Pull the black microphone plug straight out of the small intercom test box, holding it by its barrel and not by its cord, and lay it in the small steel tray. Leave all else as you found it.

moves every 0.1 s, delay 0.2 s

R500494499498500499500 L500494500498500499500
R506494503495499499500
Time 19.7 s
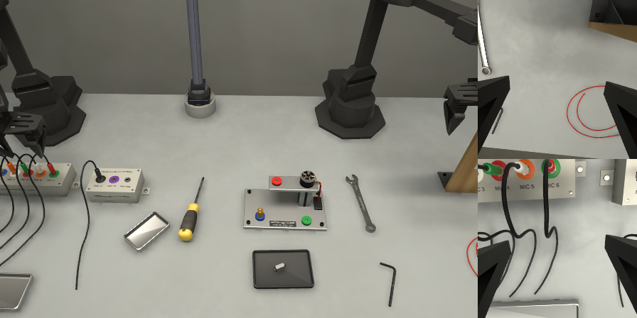C546 R379655405500600501600500501066 L618639401499600503600501501066

R514492510490497498494
R524491519484495497500
R532487527478494495496
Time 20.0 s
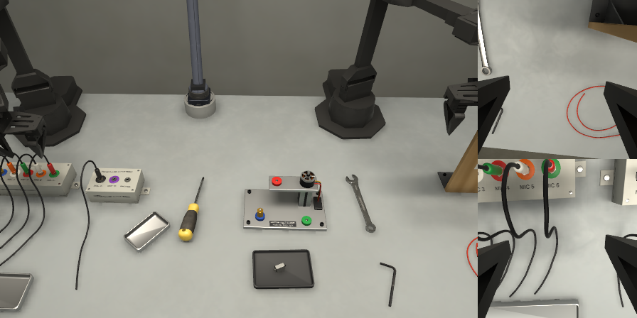C546 R379656406499600500600501501066 L618639401499600503600501501066

R536488531474493494500
R537491533473492494496
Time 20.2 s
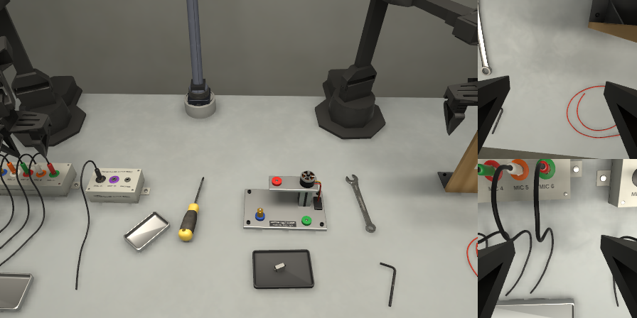C546 R385656409500600490600500504058 L618639401499600503600501501066

R536499532473491495500
R535508532473490495497
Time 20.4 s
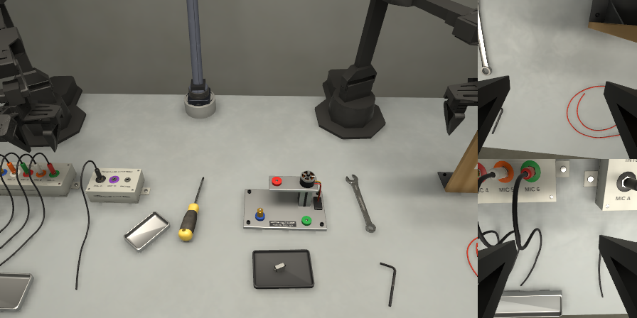C546 R389655413502598481600499506054 L618639401499600503600501501066

R532518528473490495500
R530528523473490494497
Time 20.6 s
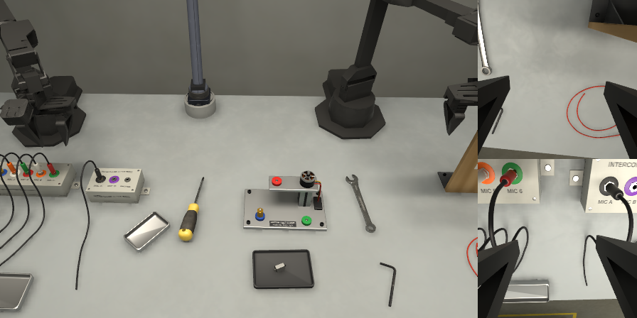C546 R394656417504595468599499510051 L618639401499600503600501501066

R526534517474489494500
R522538511475488494500
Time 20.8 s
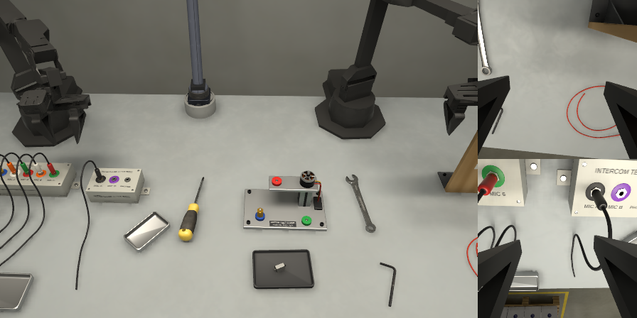C546 R400662422507588453599499514048 L618639401499600503600501501066

R516537507478488496500
R511536505482489498500
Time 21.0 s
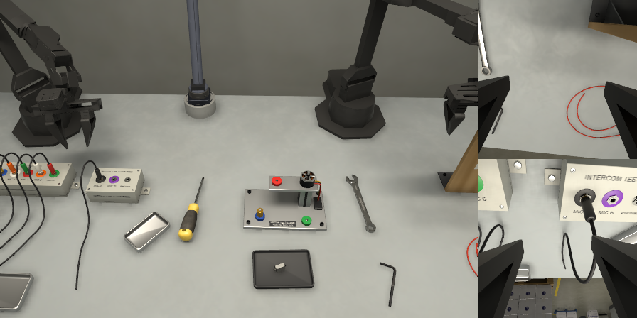C546 R403666424511582444599499517048 L618639401499600503600501501066

R507527504487491500500
R505516503
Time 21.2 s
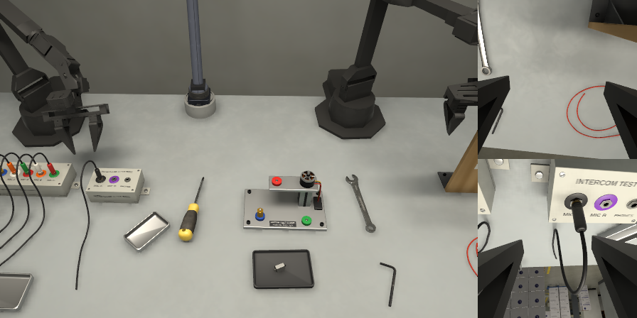C546 R405672424516575435598498521048 L618639401499600503600501501066

hold
hold
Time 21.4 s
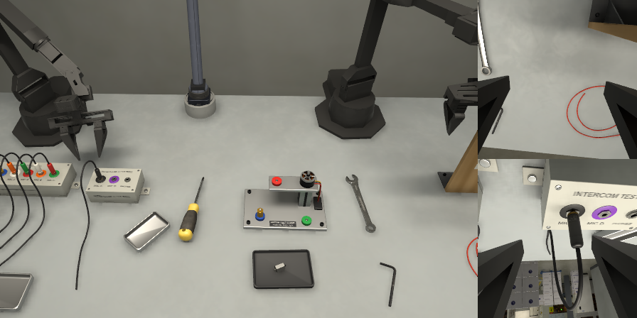C546 R406676425519569431597499526048 L618639401499600503600501501066

R501502501500498500494
R505504497500498500500
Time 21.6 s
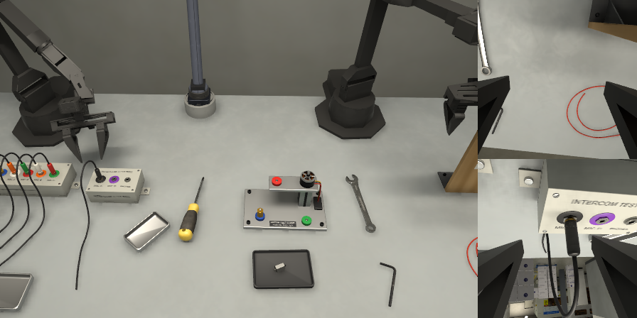C546 R407677425519569430596500527048 L618639401499600503600501501066

R509505493499497501490
R512507488499496501500
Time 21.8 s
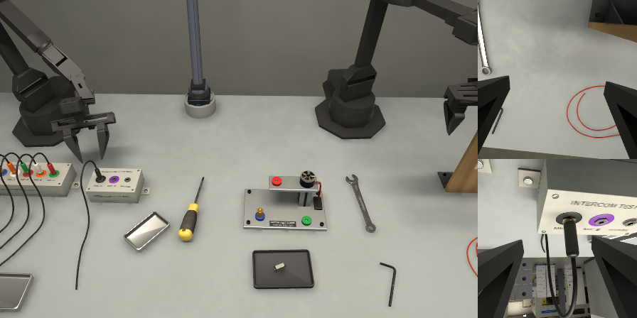C546 R407677425520569430596500528042 L618639401499600503600501501066

R515505484498495501496
R515503482498495500500
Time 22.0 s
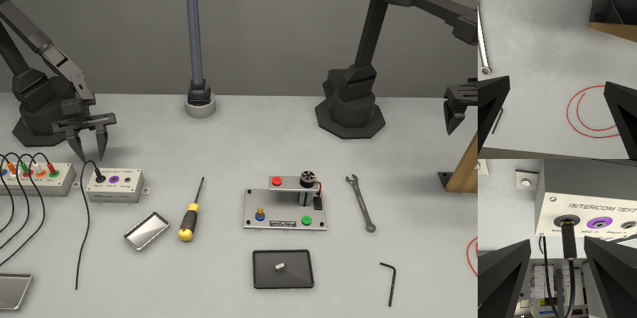C546 R408679424520569431595502530036 L618639401499600503600501501066

R514502481497495500500
R512501483
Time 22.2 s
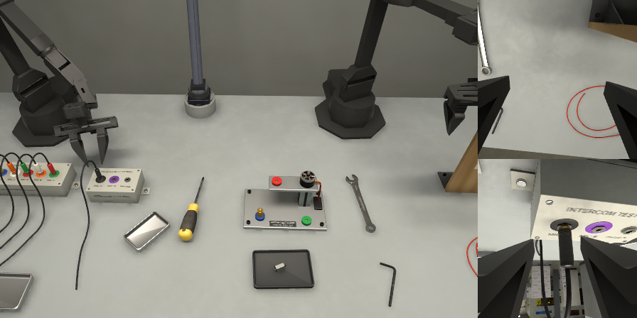C546 R409680422521569431595503532032 L618639401499600503600501501066

R510500485498497499500
hold
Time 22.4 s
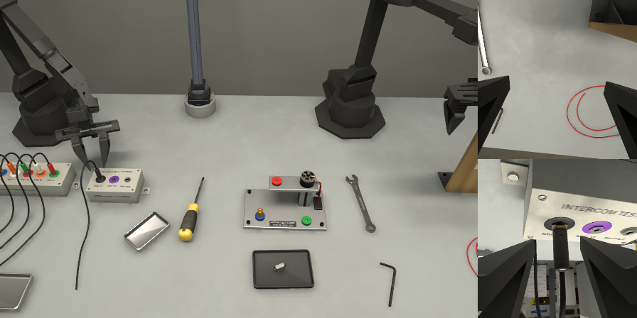C546 R411681419523568431594504534032 L618639401499600503600501501066

R506497493499499499497
R505496495499499499497
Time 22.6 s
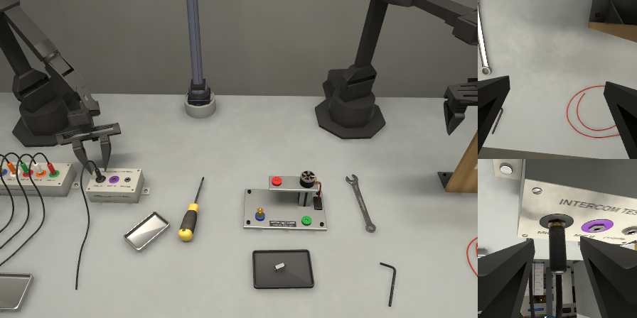C546 R411682418523568431594504535032 L618639401499600503600501501066

R505496496499499499470
hold
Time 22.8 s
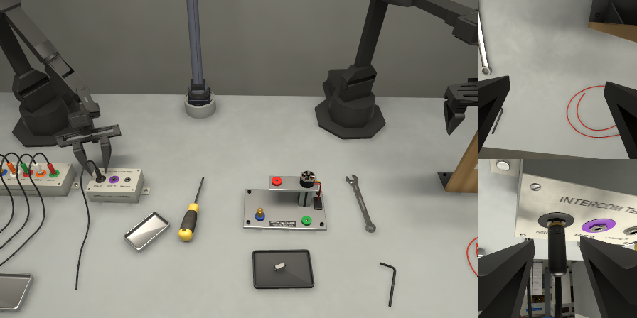C546 R411682418523568431593504536029 L618639401499600503600501501066

hold
R504495497499500499500
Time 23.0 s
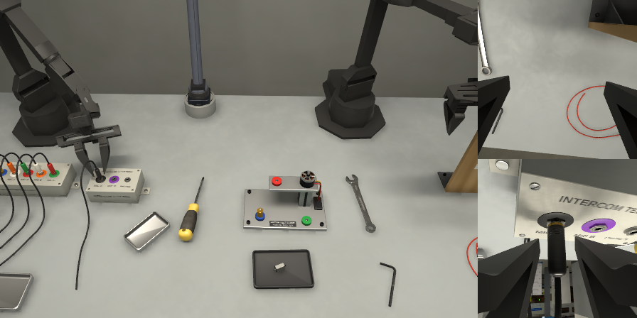C546 R412682417524568431593504536012 L618639401499600503600501501066

hold
hold
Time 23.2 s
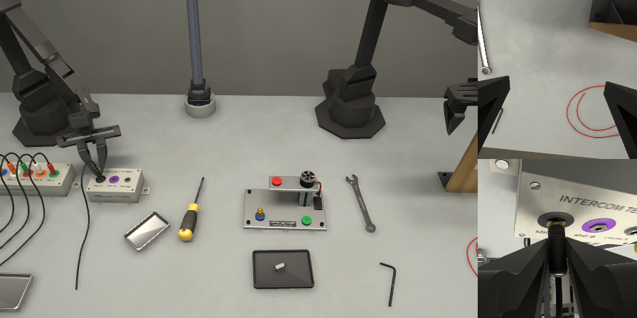C546 R412682417524568431593504536010 L618639401499600503600501501066

R505488497498500497500
R506481496496500496500
R507474496495502495500
R509468495494503494500
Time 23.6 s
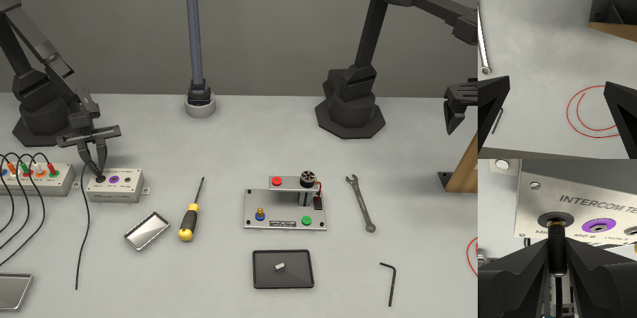C546 R412682417523568431593504536010 L618639401499600503600501501066

R509465495494504493500
R510463494494505493500
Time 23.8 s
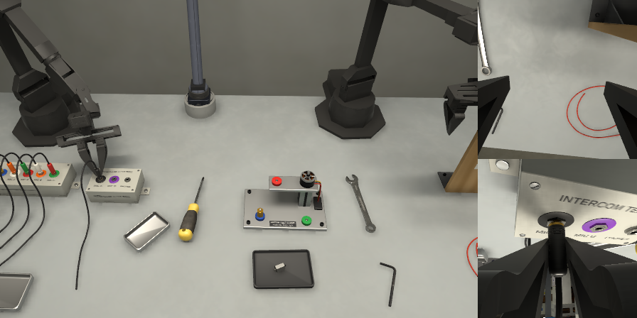C546 R412682417522568430594504534010 L618639401499600503600501501066

R509464495495506493500
R509466495495507493500
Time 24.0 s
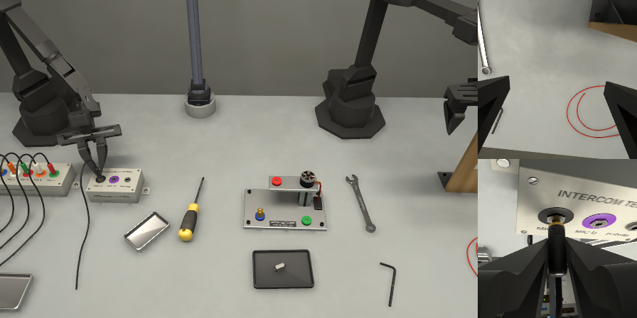C546 R412680417520568429595504531010 L618639401499600503600501501066

R508468497496507494500
R506471498497506495500
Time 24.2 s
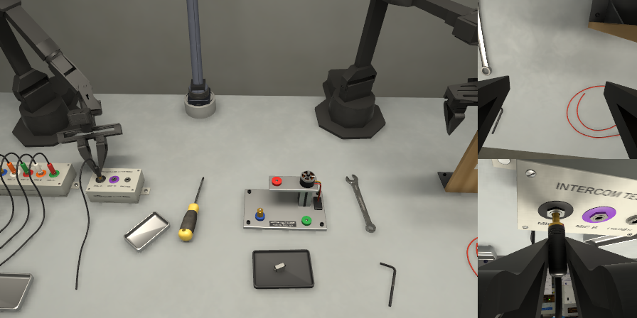C546 R412679417518568429596504528010 L618639401499600503600501501066

R506472499498504496500
R505473500498503497500
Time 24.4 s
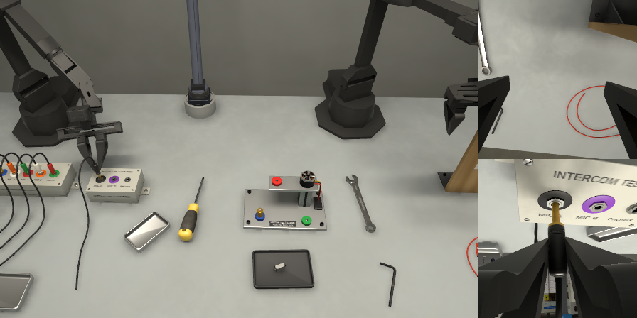C546 R412677417515567427597504524010 L618639401499600503600501501066

R505472500
R504472499499501497500
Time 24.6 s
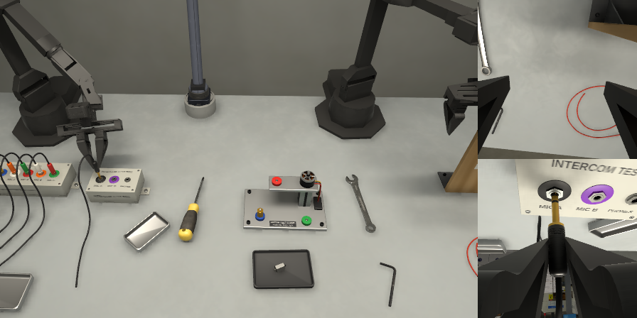C546 R412674417513567427597504522010 L618639401499600503600501501066

R504475498
R504479498
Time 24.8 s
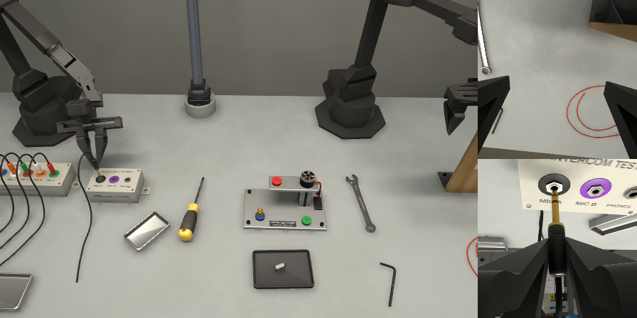C546 R412672418513568427598505522010 L618639401499600503600501501066

hold
hold
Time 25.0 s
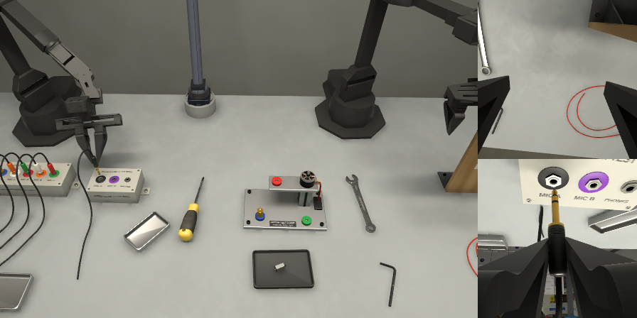C546 R412671418513568428597505522010 L618639401499600503600501501066

R507483492503504495500
R512481486509507493500
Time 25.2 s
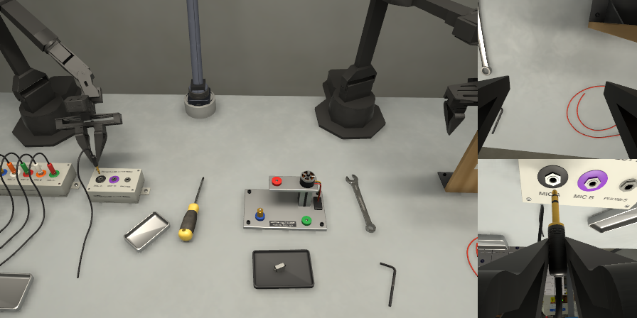C546 R412671418513568428598504522010 L618639401499600503600501501066

R517482481514511492500
R519489479518513492500
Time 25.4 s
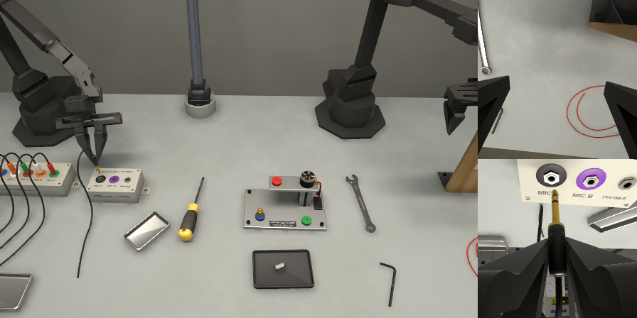C546 R414668416513571431598500518010 L618639401499600503600501501066

R520495478520513493500
R520498478521513492500
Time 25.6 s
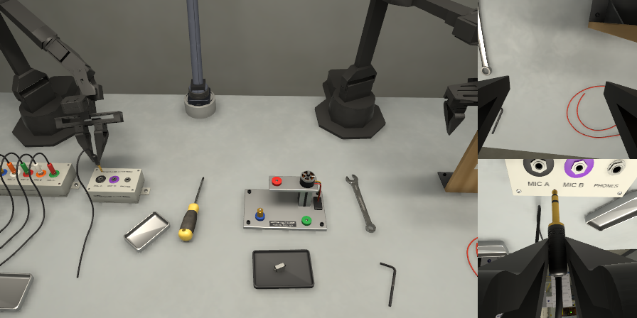C546 R416667413511578438599495512010 L618639401499600503600501501066

R521499477522514492500
R522500477522514492500
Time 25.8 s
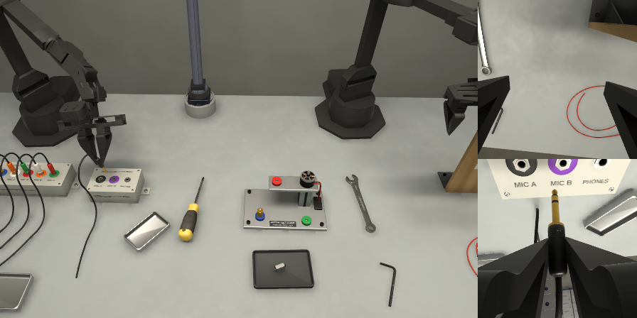C546 R419668410510584447599491505010 L618639401499600503600501501066

R523500476522514493500
R524500476521513493500
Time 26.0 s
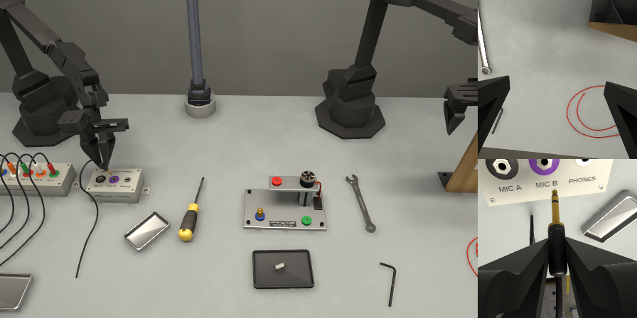C546 R422669407510590456599487496010 L618639401499600503600501501066

R523501476521513493500
R521502477521513493500
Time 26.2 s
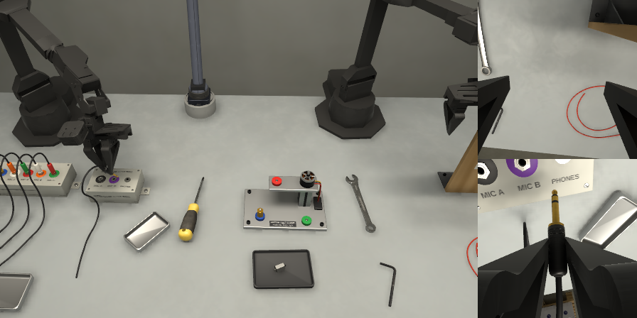C546 R424669404510593464598486489010 L618639401499600503600501501066

R520503477521513493500
R520503478521513493500
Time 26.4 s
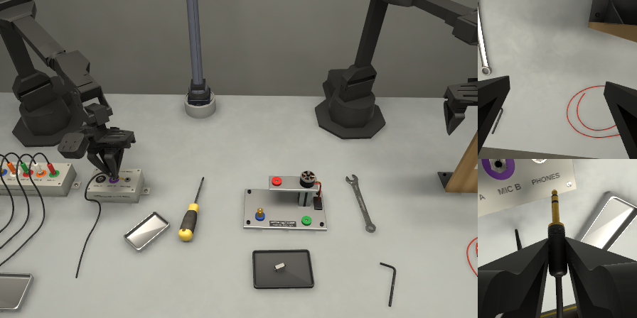C546 R427670401511596474597484481010 L618639401499600503600501501066

R520504478521513492500
R520504478521513492500
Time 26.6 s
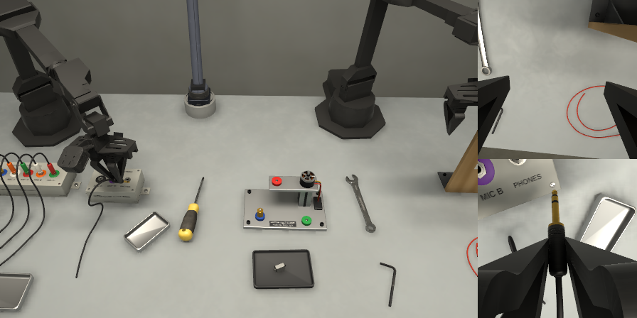C546 R430672398512598485595484472010 L618639401499600503600501501066

R520505478521513493500
R520505478521513493500
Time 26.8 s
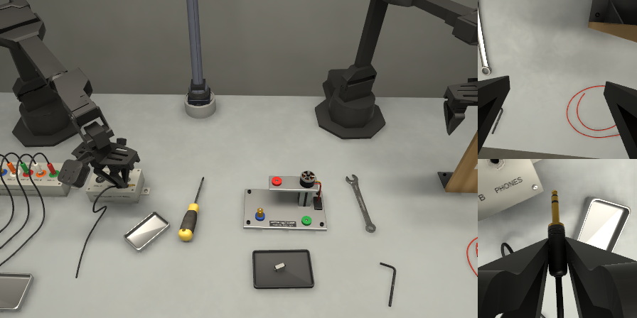C546 R433673395515599496592484464010 L618639401499600503600501501066

R520506479521513493500
R519507480521513493500
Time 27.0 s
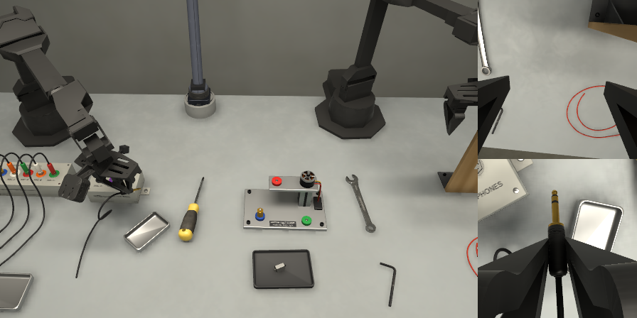C546 R436676392520598509588487454010 L618639401499600503600501501066

R519509480521513493500
R518510480520513493500
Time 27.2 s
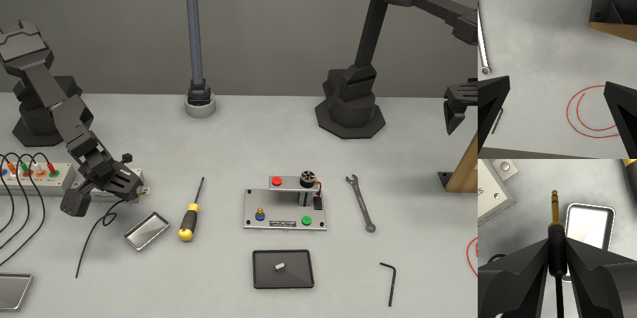C546 R439678389524595519584490447010 L618639401499600503600501501066

R515511482518512493500
R511510485516510494500
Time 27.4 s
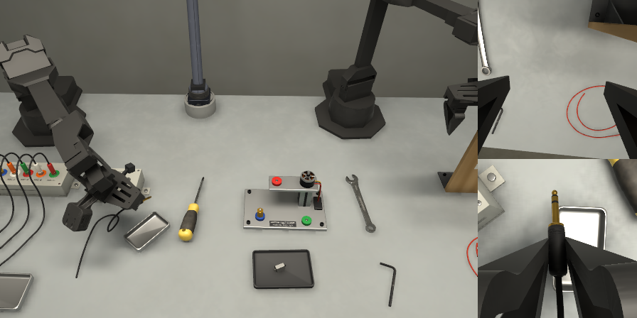C546 R442681386528592527580494440010 L618639401499600503600501501066

R507505490510507495500
hold
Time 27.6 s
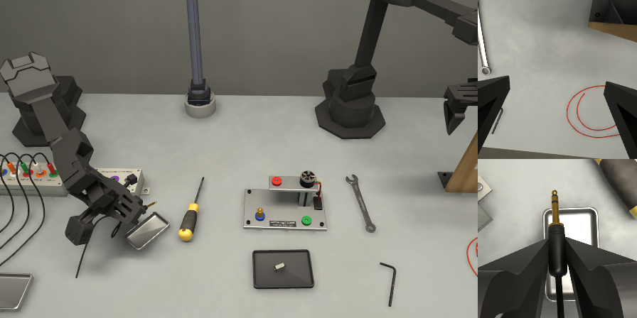C546 R443683385531589533577496436010 L618639401499600503600501501066

R503494496
R503492497500501498500
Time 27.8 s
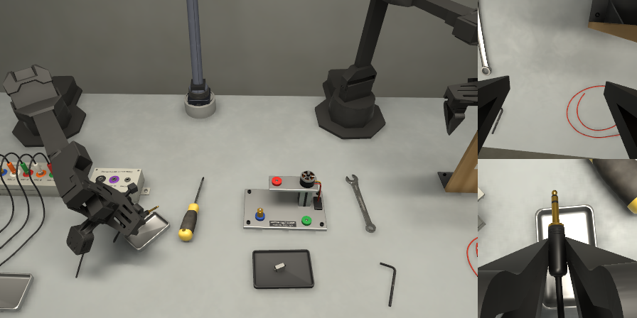C546 R443685384534587536575498434010 L618639401499600503600501501066

hold
hold
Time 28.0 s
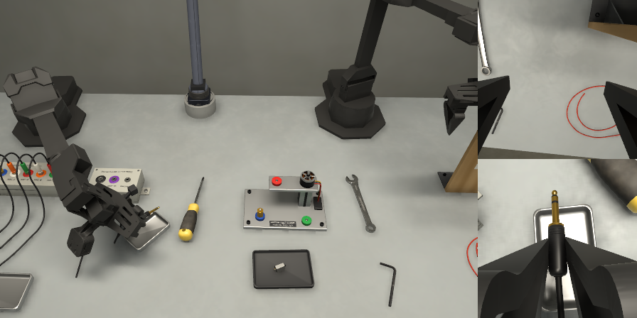C546 R444685384534587536575499433010 L618639401499600503600501501066

R500500493498499498500
R499508490496498498500
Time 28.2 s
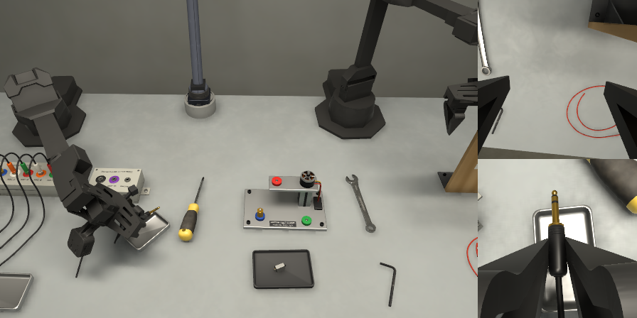C546 R444685384534587537575499433010 L618639401499600503600501501066

R498515488495498498500
R498518487494498498500
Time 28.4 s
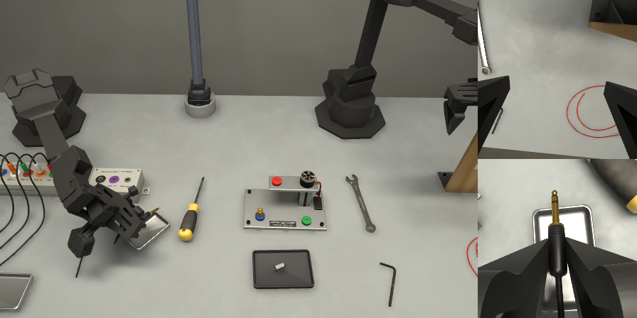C546 R444687383534587537575498434010 L618639401499600503600501501066

R498518490
R498518494497499499500
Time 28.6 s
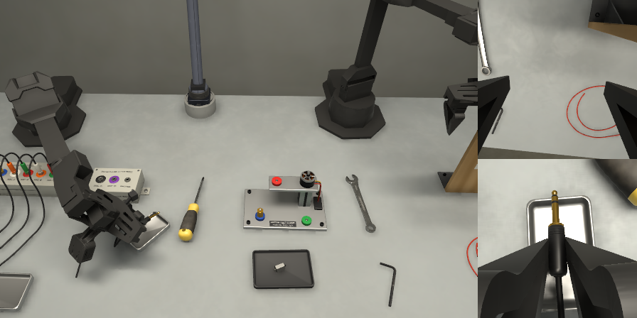C546 R443690381534587534576496435010 L618639401499600503600501501066

R498514496
R499510497
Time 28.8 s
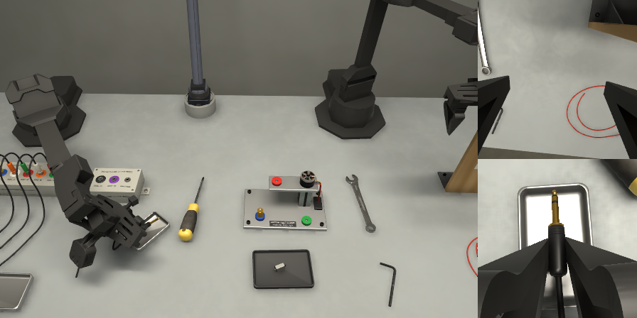C546 R443694380534588533577495436010 L618639401499600503600501501066

R499505498
R499501498499500500500
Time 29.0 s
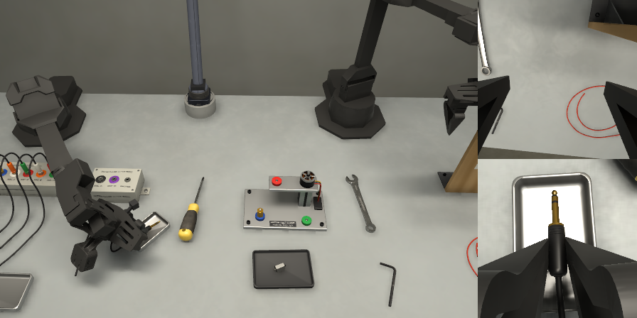C546 R443695380534588533577494436010 L618639401499600503600501501066

hold
hold
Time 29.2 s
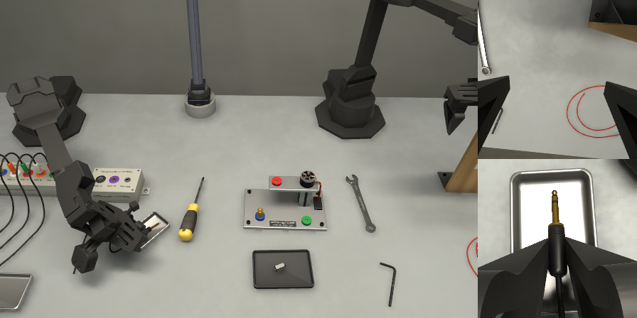C546 R443696380534588533577494436010 L618639401499600503600501501066

R499500499499500500512
hold
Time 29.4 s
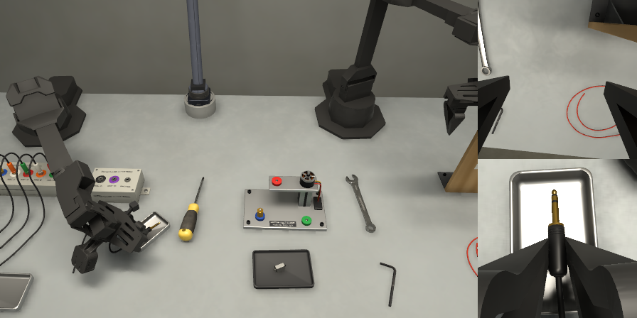C546 R443696380534588533577494436010 L618639401499600503600501501066

hold
hold
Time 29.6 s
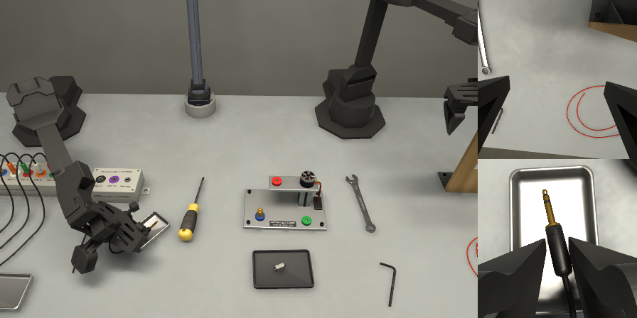C546 R442697380534588533577494436022 L618639401499600503600501501066

R501494498
R503481497498500499500
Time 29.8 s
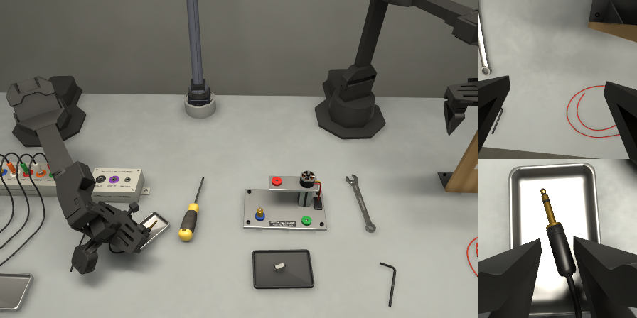C546 R442697380534588533577494436022 L618639401499600503600501501066

R505466496497500498500
R506449496496500497500
R506436498495499497500
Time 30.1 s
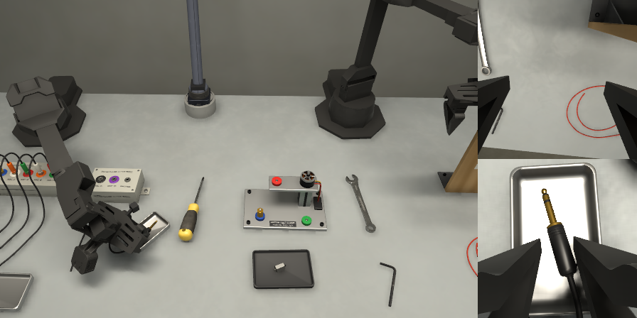C546 R442695380533588533577495436022 L618639401499600503600501501066

R503423500493499498500
R500412502490500500540
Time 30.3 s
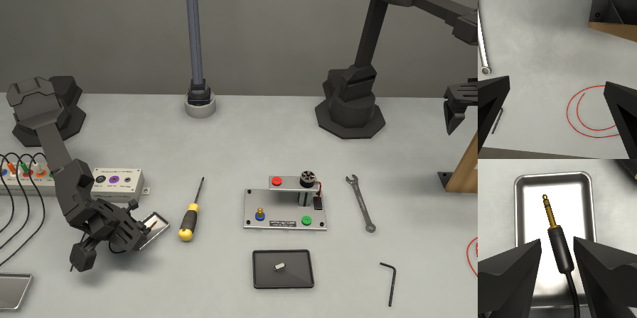C546 R442691380533588534577497436022 L618639401499600503600501501066

R494407506488501501540
R489411511487501503540
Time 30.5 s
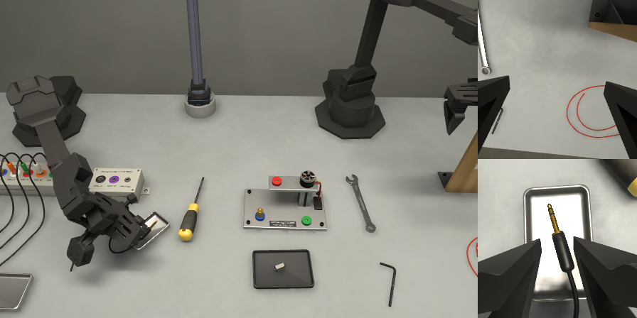C546 R442682381531589533577497436028 L618639401499600503600501501066

R486422515488501503534
R485437518489500503500
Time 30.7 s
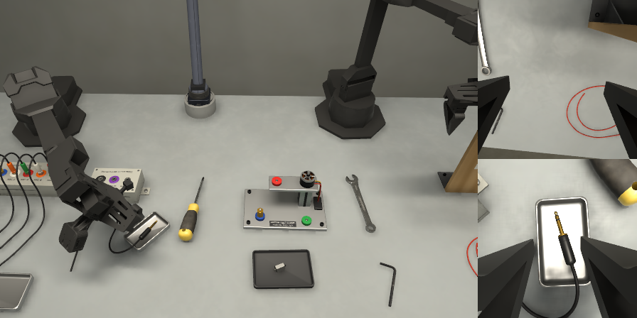C546 R440672382528592528577496436046 L618639401499600503600501501066

R489453515
R494464510
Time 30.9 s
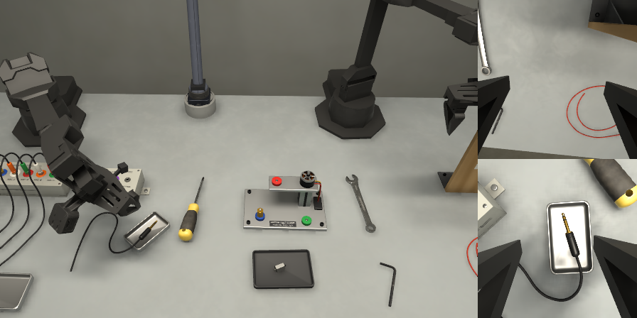C546 R438666385525594525577496436064 L618639401499600503600501501066

hold
hold
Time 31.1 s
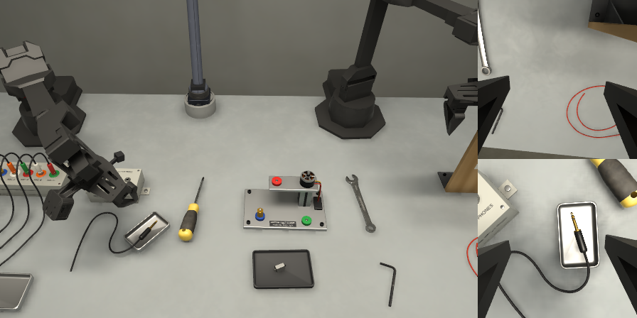C546 R437664386524594524577496436066 L618639401499600503600501501066

hold
hold
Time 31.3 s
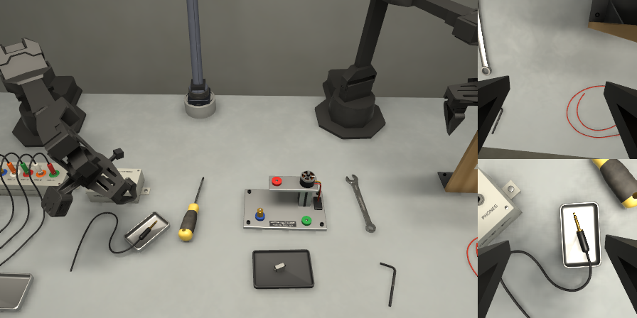C546 R437664386524594524577497436066 L618639401499600503600501501066

hold
hold
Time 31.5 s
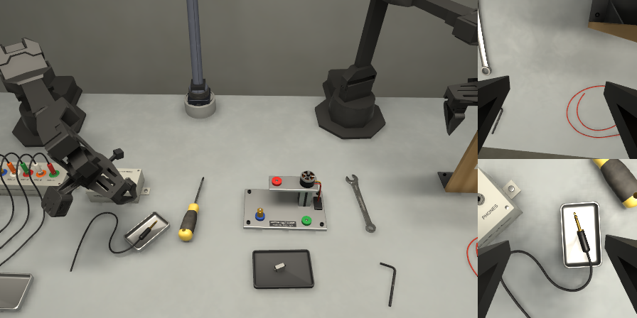C546 R437664386524594524577497436066 L618639401499600503600501501066

hold
hold
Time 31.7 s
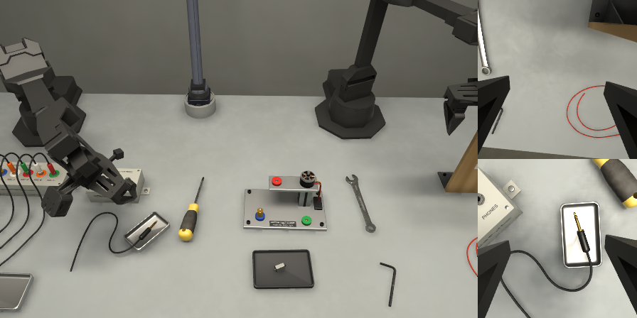C546 R437664386524594524577497436066 L618639401499600503600501501066

hold
hold
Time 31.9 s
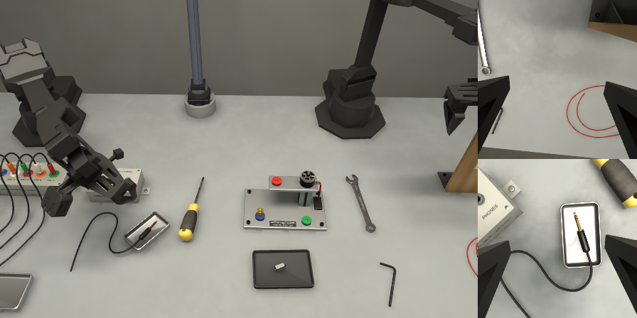C546 R437664386524594524577497436066 L618639401499600503600501501066

done
